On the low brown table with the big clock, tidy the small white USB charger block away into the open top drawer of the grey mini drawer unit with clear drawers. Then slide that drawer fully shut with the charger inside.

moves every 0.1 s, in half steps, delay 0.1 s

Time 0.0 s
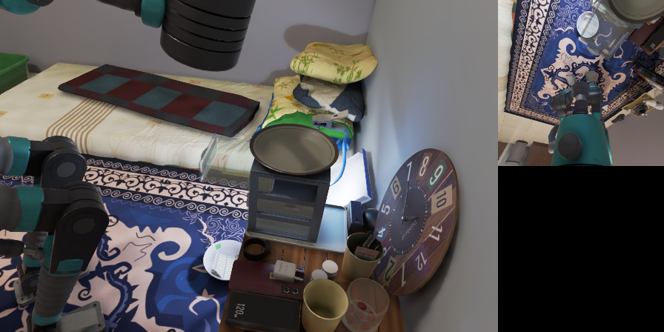C538 R479563419500600500555500417040e491525347

hold
R506506490500502500500
R518514476500506500500
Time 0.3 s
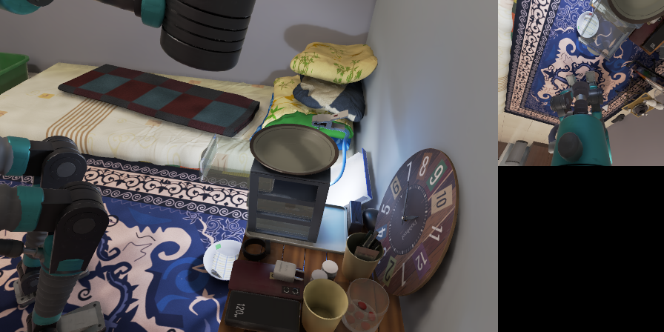C538 R479563419500600500555500416040e491525347

R530526457500512500500
R542536440500516500500
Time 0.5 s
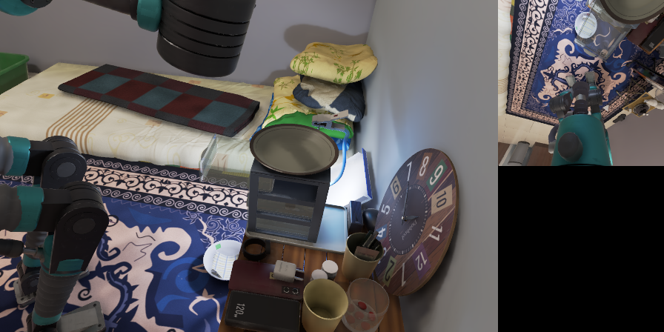C538 R483566414500600500551500414040e490526341

R550542428500520500500
R554546423500520500500
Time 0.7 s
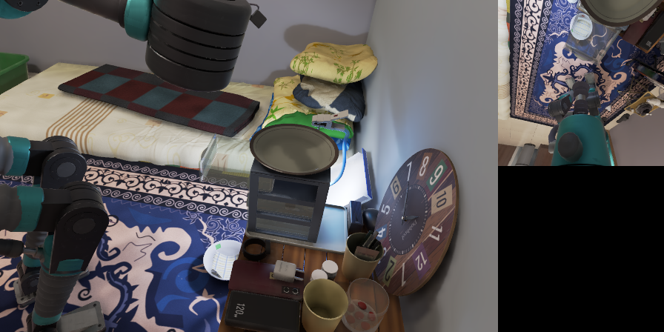C538 R487570408500600500546500411040e489527337

R558546422500520500500
R557546420500522500500e478490435
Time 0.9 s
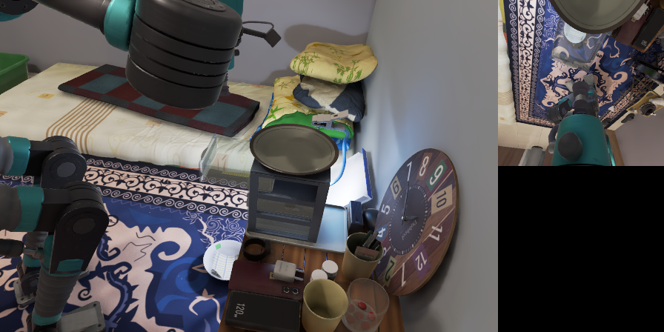C538 R495576397499600500537500407040e486527325

R555546421499522498500e478488444
R556548422499522498500e478492453
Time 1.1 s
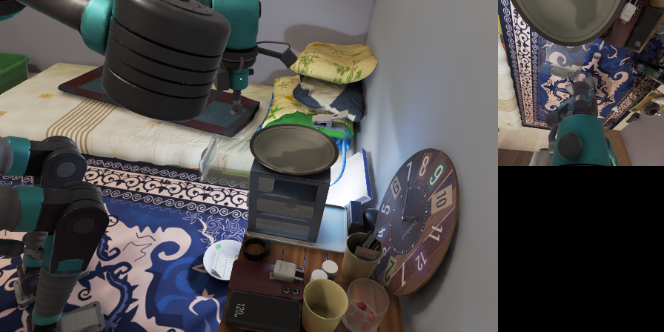C538 R500580390500600500531500405040e484526321

R556550422500520500500
R554552423500520500500
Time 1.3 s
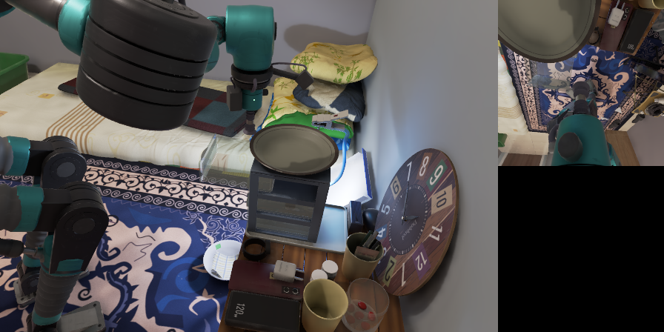C538 R508587379500600500521500402040e481525314

R551558430500522500500
R546568434500522500500
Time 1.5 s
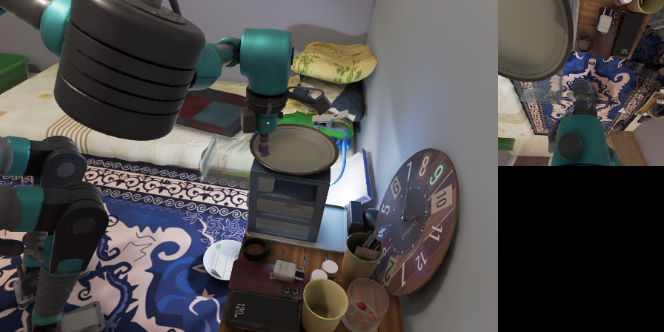C538 R512592373500600500515500401040e480525312

R541578441499522498500
R536586450499522498500
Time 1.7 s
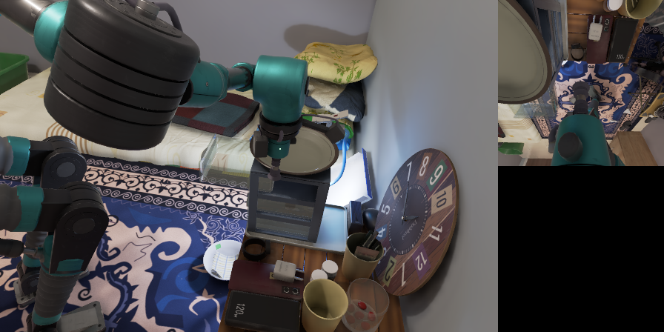C538 R518603364500600500504500400040e478528311

R528594460500520500500e501532521
R521598470500520500500
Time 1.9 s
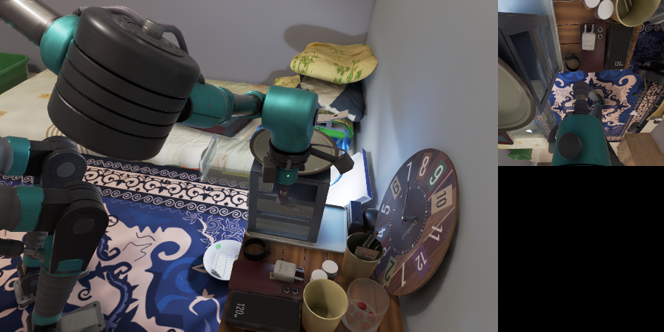C538 R521610360499600500498500400040e478530312

R517594479501520497500
R512590483501518497500
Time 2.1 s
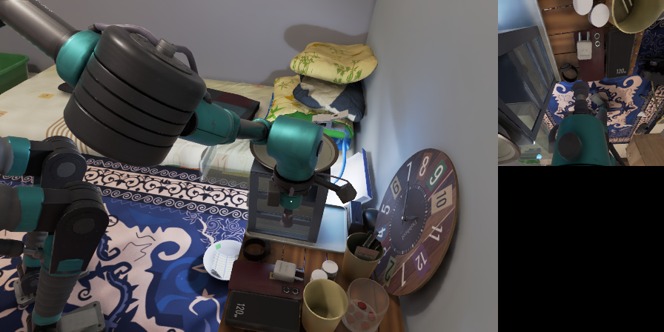C538 R523621357499600500490500400040e479534316

R508572489499514498500
R506548493500510500500
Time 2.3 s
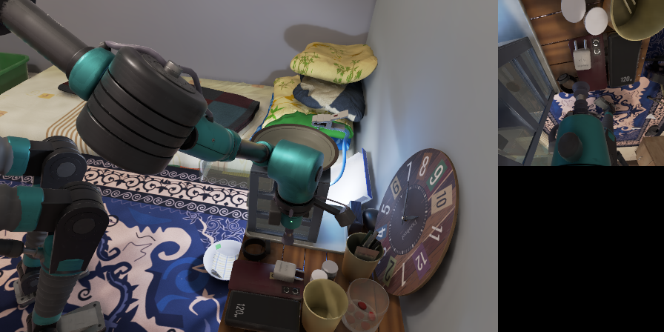C538 R525633356500600500483500402040e478542322

R503526496500506500500
hold
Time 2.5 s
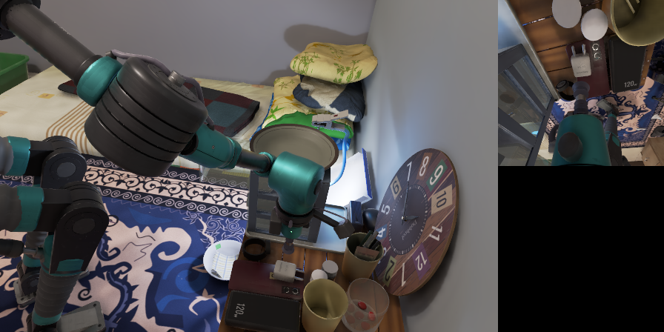C538 R525636355499600500480500402040e477544324

hold
hold
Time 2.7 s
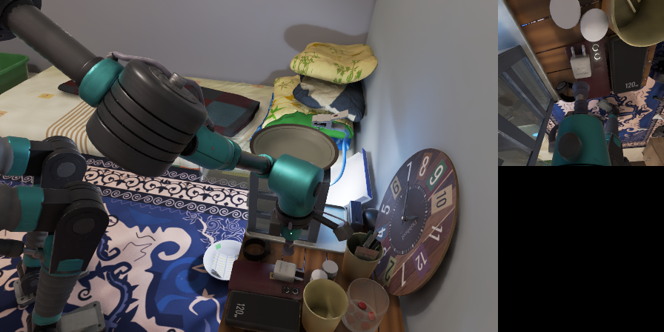C538 R525636355500600500480500402040e477545325

R500506500e488522497
R499514503e465560497
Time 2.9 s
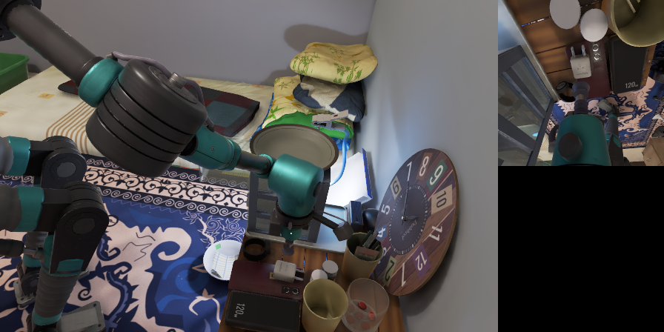C538 R525636355500600500480500402040e477544324

R500516500e452580501
Re451572510
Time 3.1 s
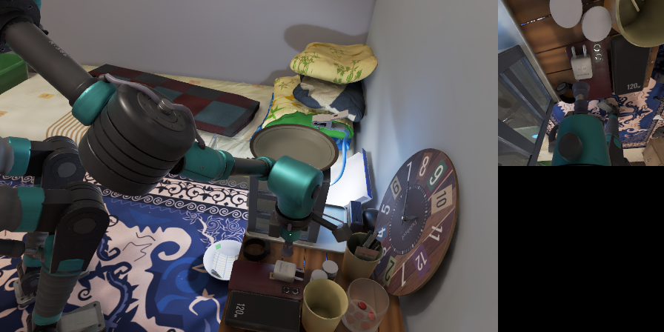C538 R525638356499600500480500402040e474551324

Re468540511
hold
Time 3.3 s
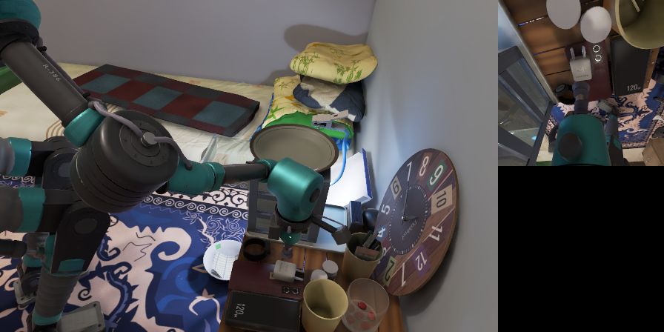C538 R525638355499600500480500402040e467560326

hold
R501500502
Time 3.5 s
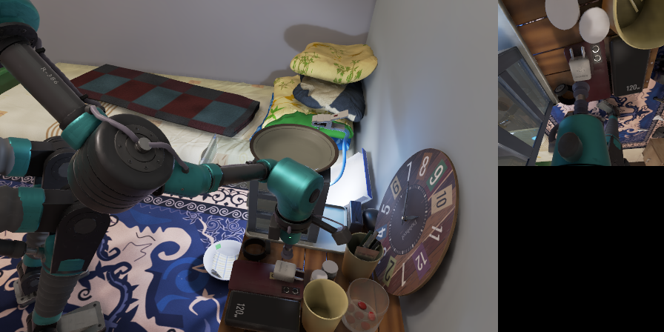C538 R525639355500600500480500402040e467561326

R501502502500500500460
R500516500
R500534500
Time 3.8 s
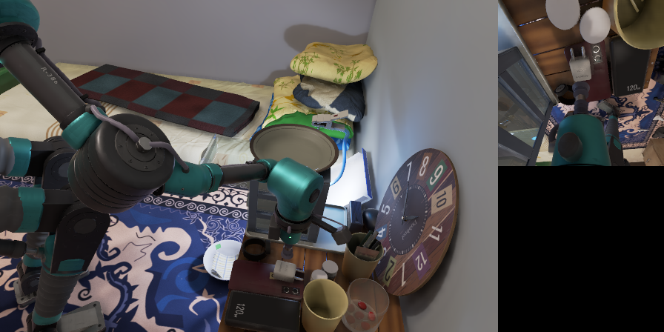C538 R525639355500600500480500402040e467561327

R500540500
R500538500
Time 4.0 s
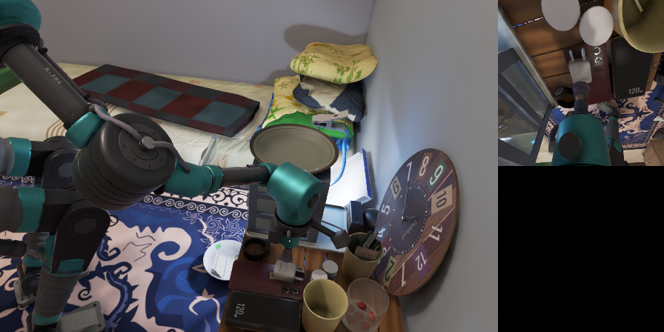C538 R525644355499600500480500402000e467563331

R501532502
R500526500
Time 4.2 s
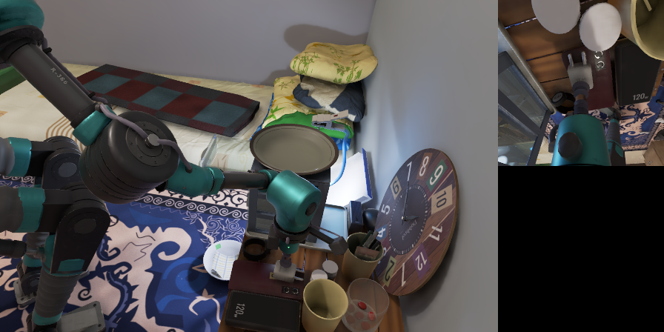C538 R525648355499600500480500402000e467564335

R500514500
R500504500
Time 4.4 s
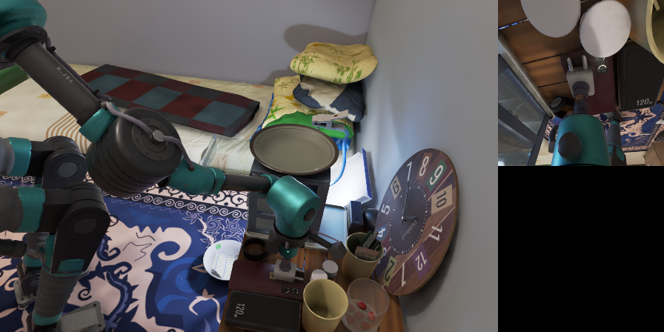C538 R525650355500600500480500402000e467564337

R500504500
hold
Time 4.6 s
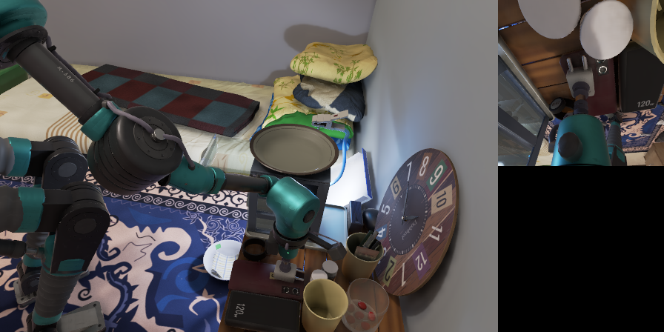C538 R525650355500600500480500402000e467564337

hold
R498486501
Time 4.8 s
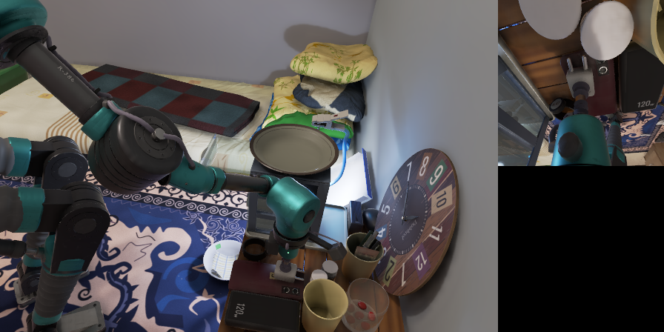C538 R525650355500600500480500402000e468564337

R498464501
R495440503500498500500
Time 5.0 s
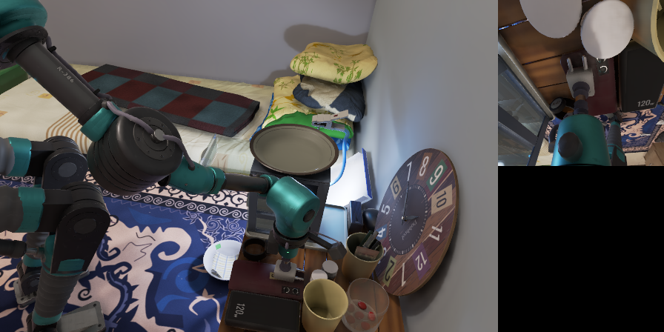C538 R525648355500600500480500402000e467563333

R486424507
R470418516500498500500
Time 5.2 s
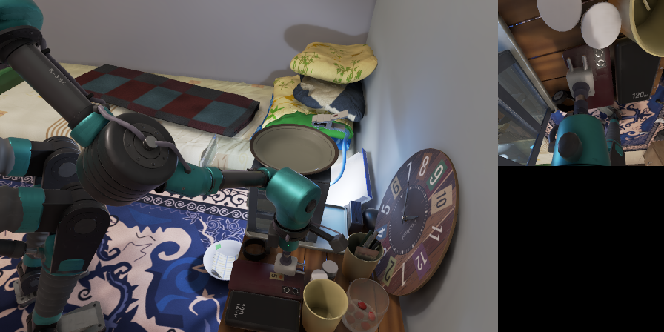C538 R524640356500600500481500402000e466561325

R455420526
R447426532501498502500e490474447
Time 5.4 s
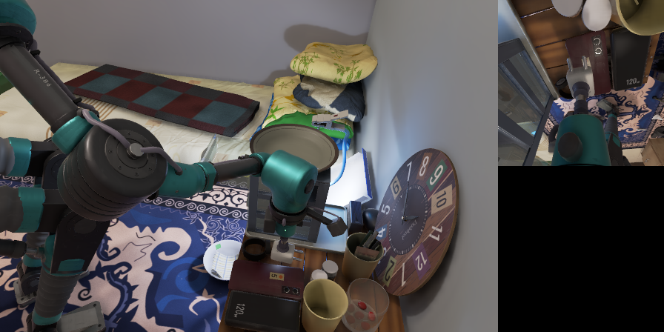C538 R520631358501600500482500402000e464558318

R442432536501496502500e493474457
R437434536
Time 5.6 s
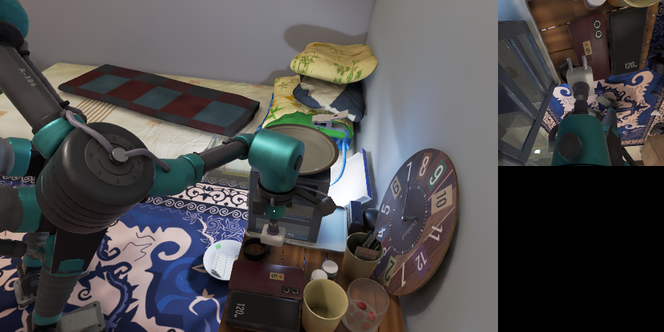C538 R514623362501600500483500402000e463556313

R436432537501498502500
R437434541501496502500
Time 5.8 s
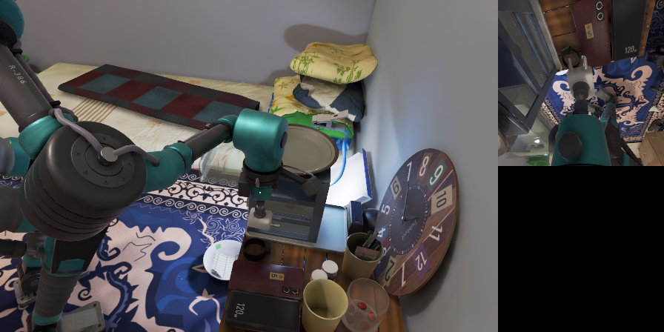C538 R509617365501600500483500401000e463555311

R441436543
R449444555
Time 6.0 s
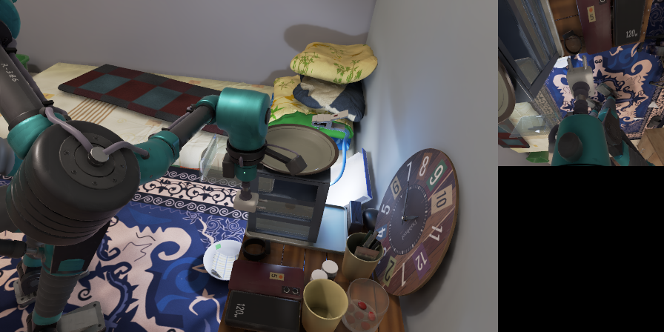C538 R502610369500600500485500401000e462553309

R459456572500498500500
R475474587500496500500
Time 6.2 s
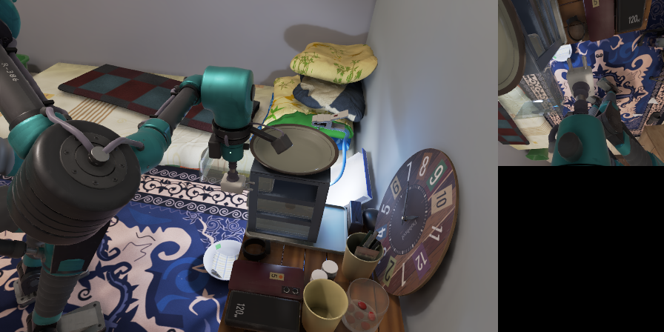C538 R496603375500600500485500401000e463554310

R488490592
R496498586500498500500
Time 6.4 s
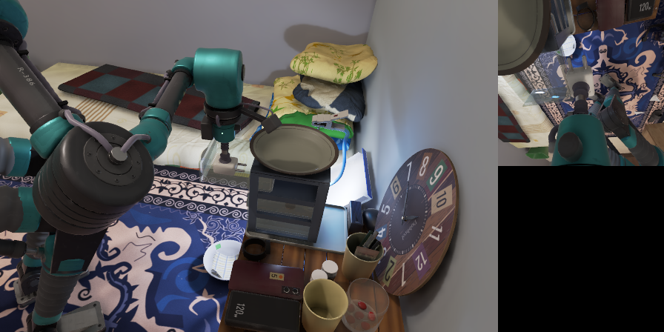C538 R493600384500600500487500401000e464558318

R502502574500498500500
R504504556
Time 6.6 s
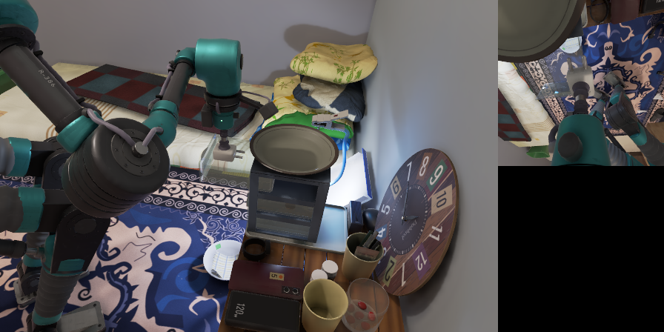C538 R492600396500600500488500401000e466563331

R501502535500498500500
R499502516
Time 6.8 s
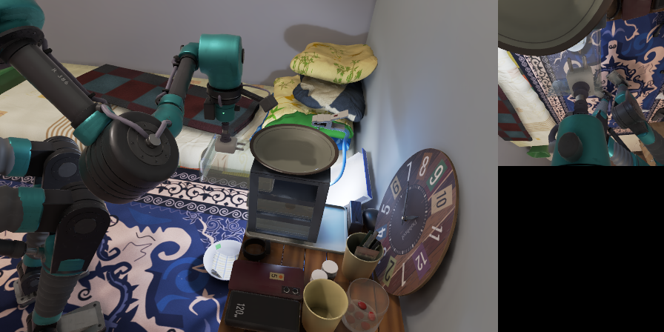C538 R492600401500600500488500401000e467564334

hold
hold
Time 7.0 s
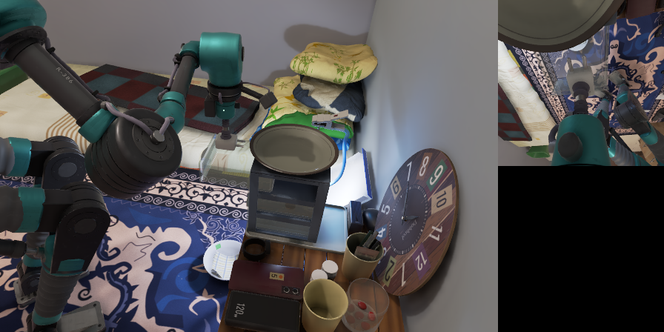C538 R492600403500600500489500401000e467564336

hold
hold
R497518499
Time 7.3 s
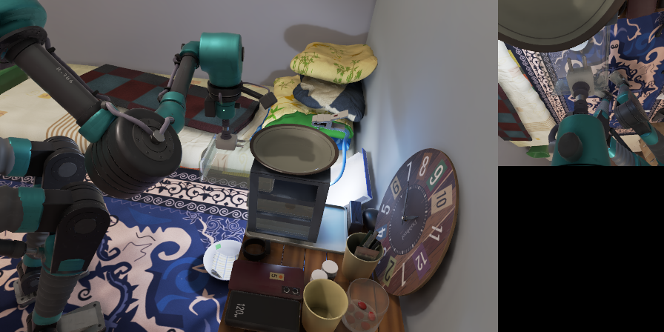C538 R492600403500600500489500401000e467564336

R496536500e494504496
R496550500e492506497
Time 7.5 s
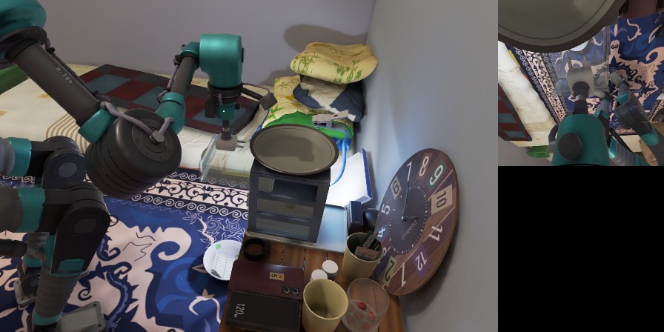C538 R492602403500600500489500401000e467565336

R498556501
R498548501
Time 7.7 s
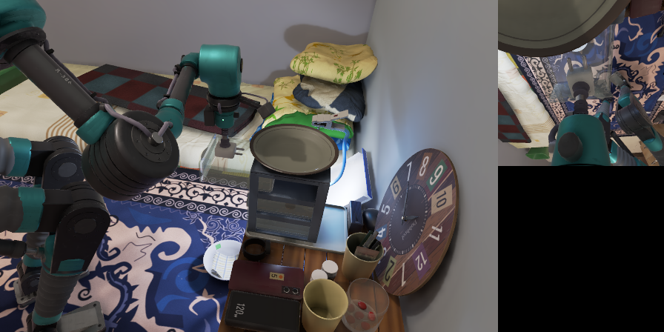C538 R492609403500600499489499401000e465566336

R500536500
R500526500
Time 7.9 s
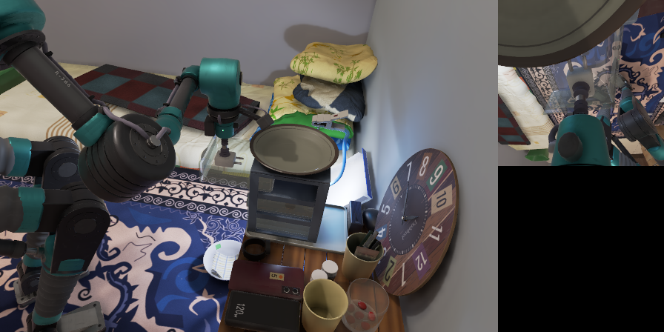C538 R492613403500600499488499401000e464566336

R500518500
R500510500
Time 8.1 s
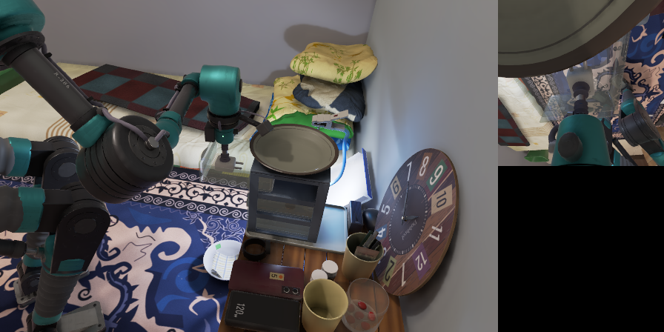C538 R492617403500600500489500401000e463567337

hold
hold
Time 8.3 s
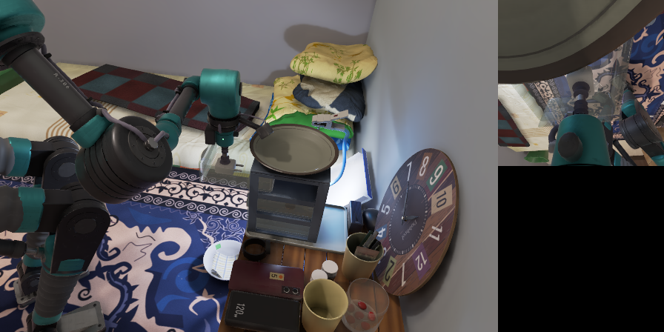C538 R492618403500600500489500401000e463567337

R499500498500500500530
hold
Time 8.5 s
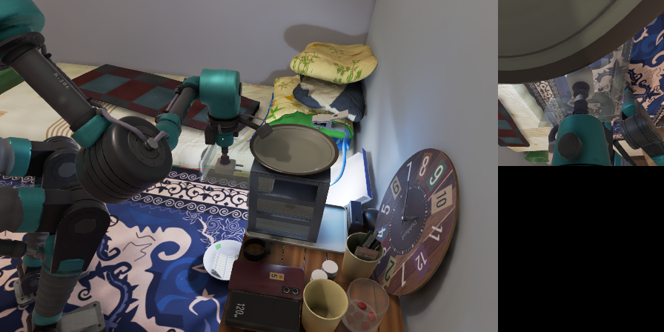C538 R491618403500600500489500401000e463567337

R500500500
hold
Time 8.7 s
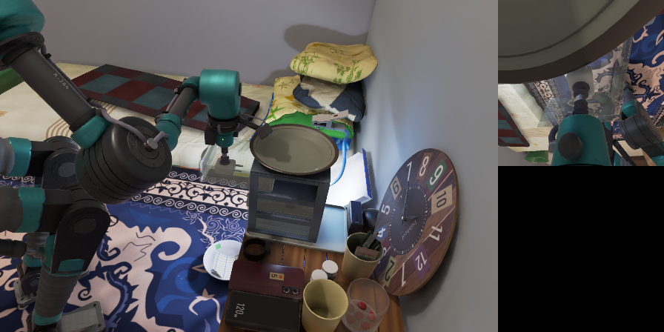C538 R491618403500600500489500401040e463567336

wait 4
R500498500
R498484501499502494500
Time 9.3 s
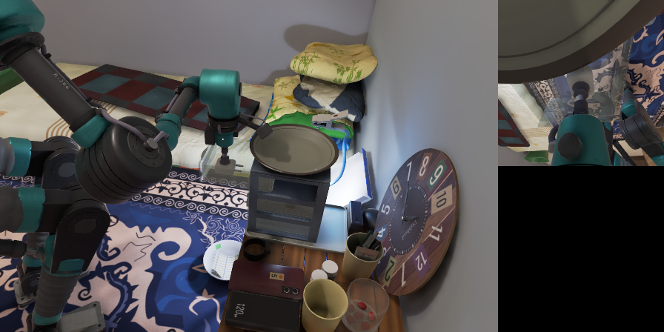C538 R491618403500600500489500401040e463567337

R496466502498502486500
R490450502496502478500
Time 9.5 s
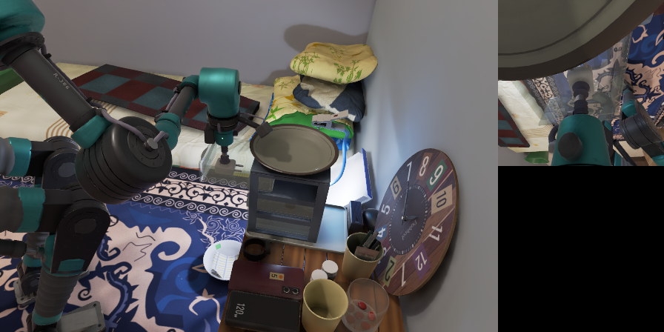C538 R491615403504600499488500401040e463567336

R478442506495504471500
R456456514494504469500
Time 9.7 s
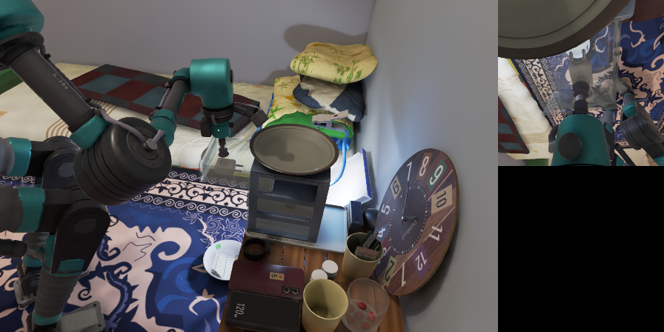C538 R490610403510599498487499401040e463567335

R436478524494504468500e480520523
R431500526494504468500e473524528
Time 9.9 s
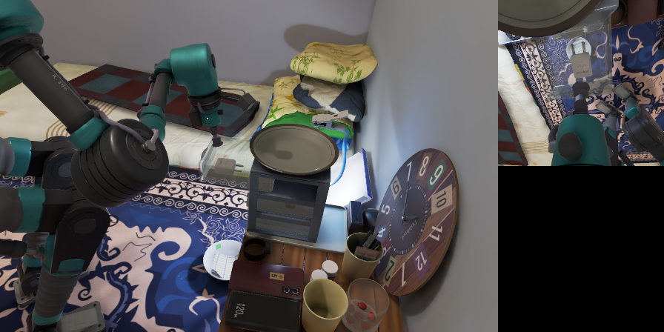C538 R484605405525597495485499401040e460570338

R433520523495504467500e466526531
R452546516495504467500e467524524
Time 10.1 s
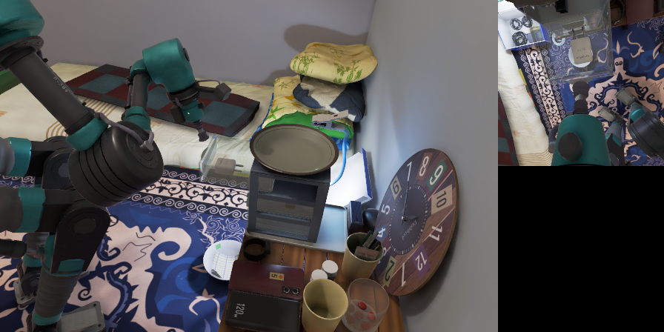C538 R476605408537593493483499401040e457573341

R476566509495504467500e472518520
R497570504495504471500e478512515
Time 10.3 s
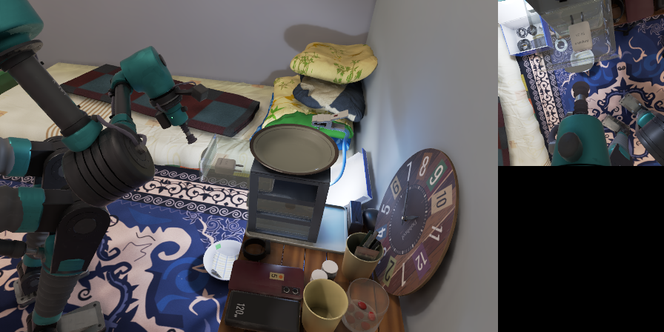C538 R472610409546588491482499402040e455574342

R514564496496502478500e487508510
R531542492498500487500e503500501
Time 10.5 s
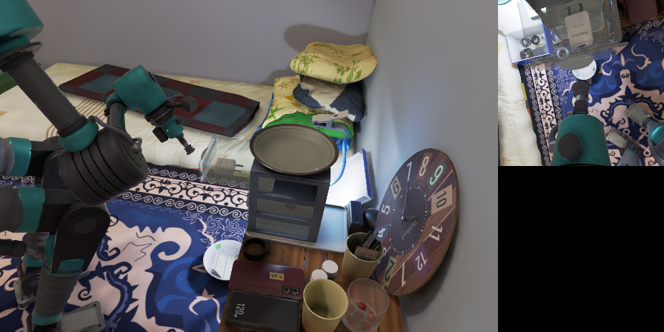C538 R472619410558581488480500402040e452576345

R544520490e514492493
R548508488e518488491
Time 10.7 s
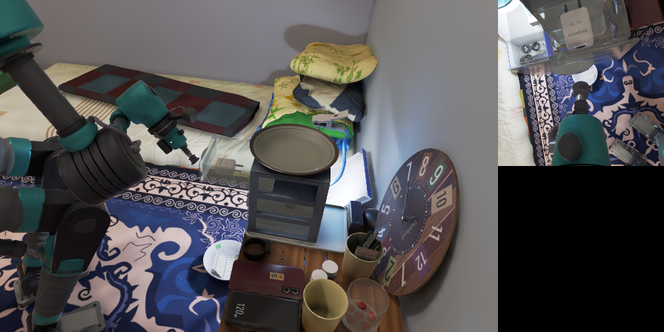C538 R475623409560579487480500402040e452576345

R546500489e520488491
R553498490e523488492
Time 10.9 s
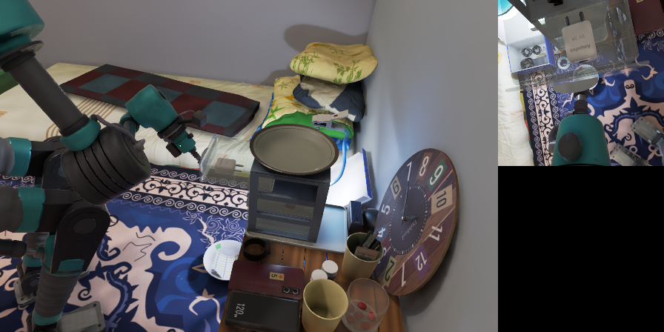C538 R480624408560579488480500402040e454574344

R558500488e523486492
R560500487e523484493
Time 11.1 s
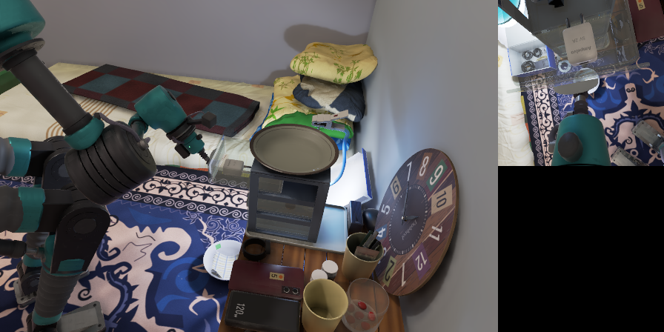C538 R487624407560579488480500402040e458572342

R560500487
R557498489
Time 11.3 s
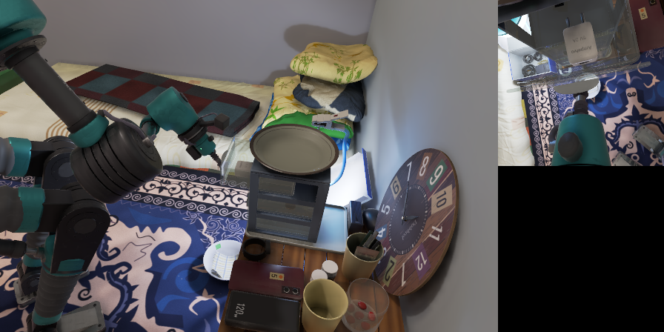C538 R492624405560579488480500402040e459571342

R552500489
R540500490
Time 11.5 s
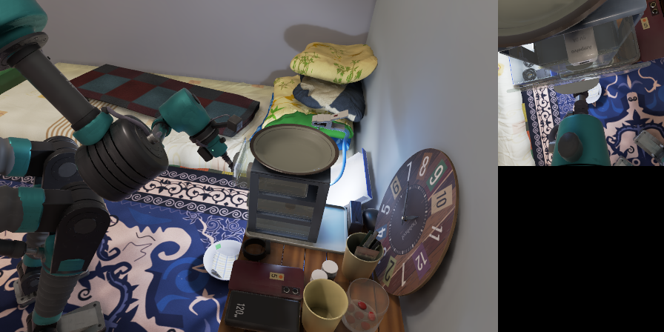C538 R500623404560579488480500402040e462569341

R526500494
R518500496
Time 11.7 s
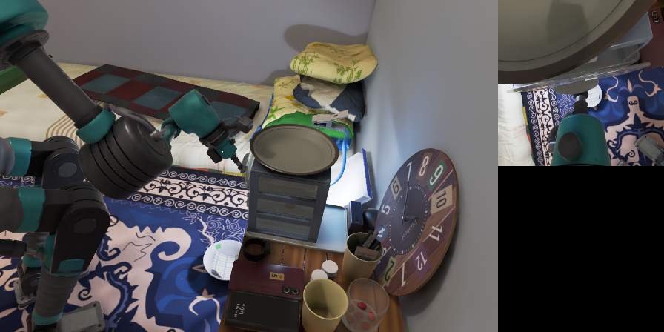C538 R504623403560579488480500402040e463568341

R516500497
hold
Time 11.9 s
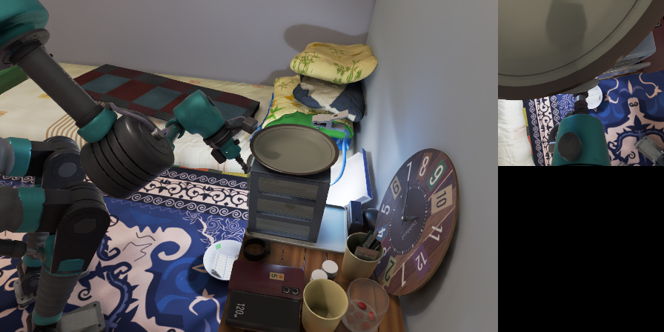C538 R506624403560579488480500402040e464568341

hold
hold
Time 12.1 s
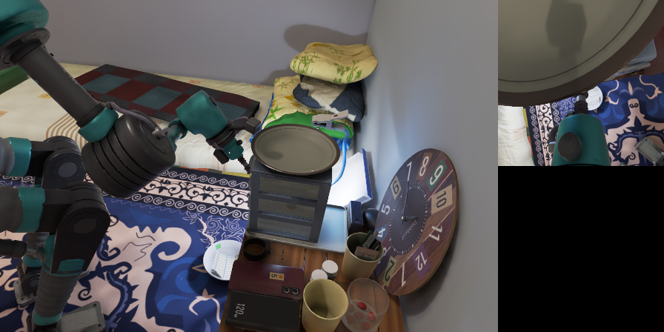C538 R507623403560579488480500402040e464568341

hold
R484498503
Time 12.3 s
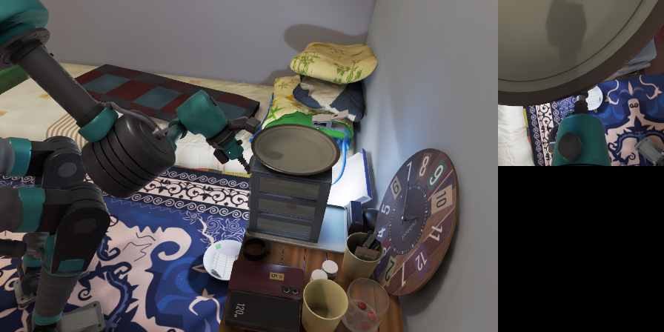C538 R507623403560579488480500402040e464568341

R466494507
R448486511e491506500
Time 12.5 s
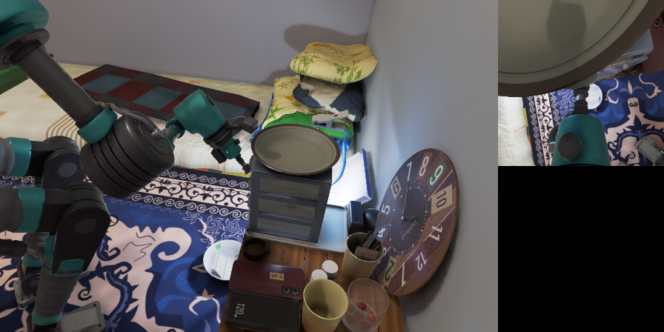C538 R504623403560579488480500402040e463568341

R437476512
R440468513
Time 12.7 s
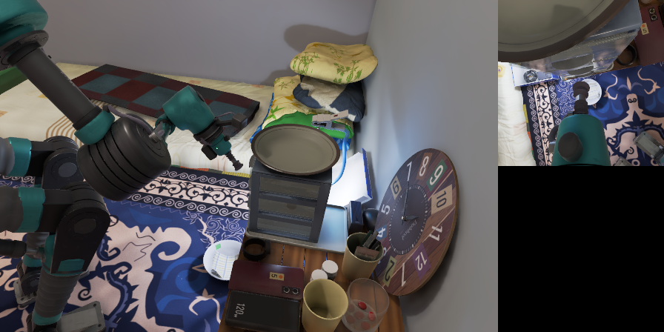C538 R498621404560579488480500402040e462569341

R446464512
R460470510
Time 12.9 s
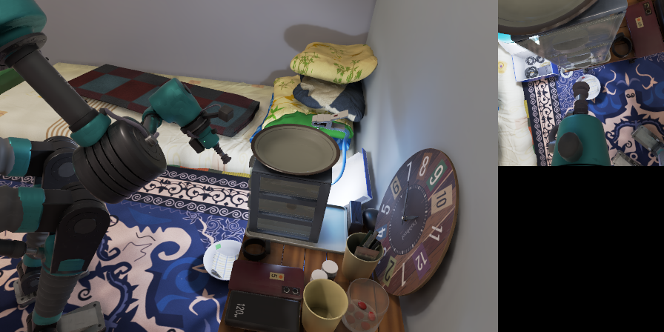C538 R491617406560579488480500402040e461570340

R476482505
R489492501
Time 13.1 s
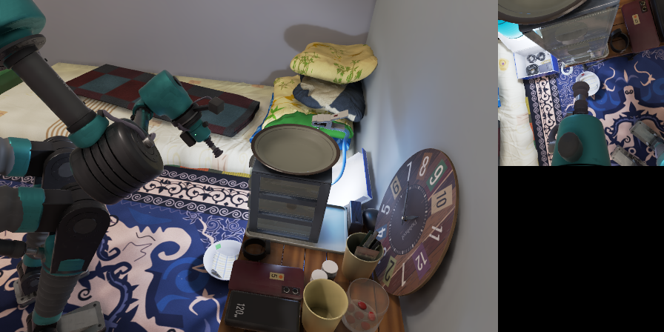C538 R487614406560579488480500402040e459571341

hold
R500500500
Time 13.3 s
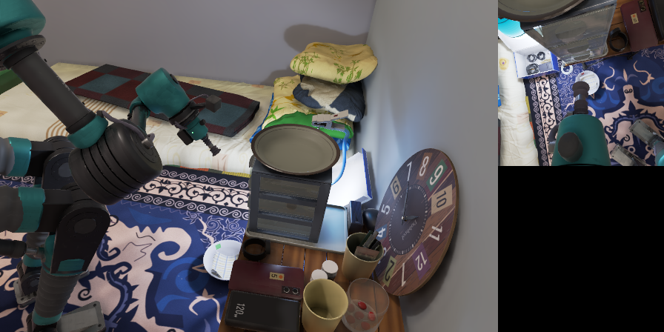C538 R487613406560579488480500402040e459571341

hold
hold
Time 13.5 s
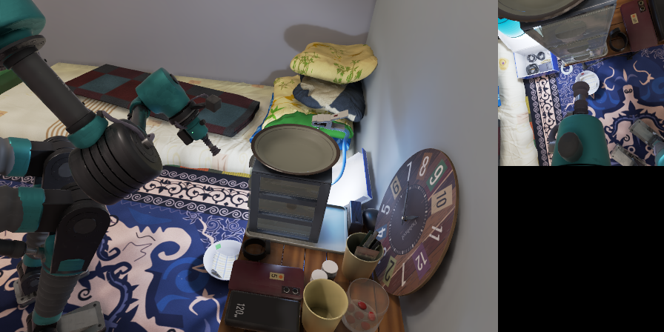C538 R486613407560579488480500402040e459571341

hold
hold
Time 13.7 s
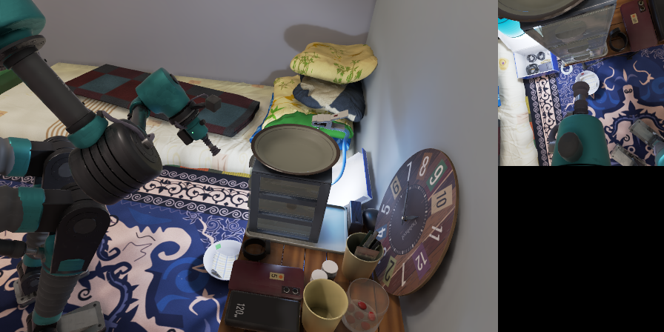C538 R486613407560579488480500402040e459571341

hold
hold
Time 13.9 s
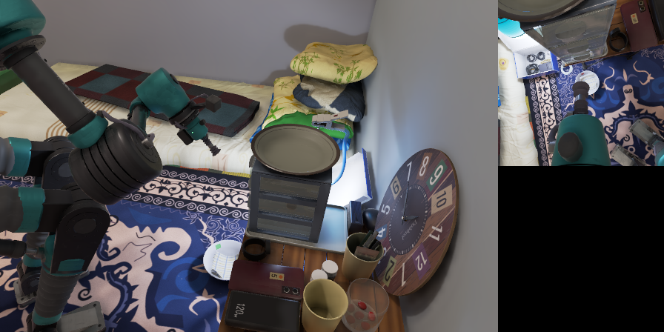C538 R486613407560579488480500402040e459571341

done
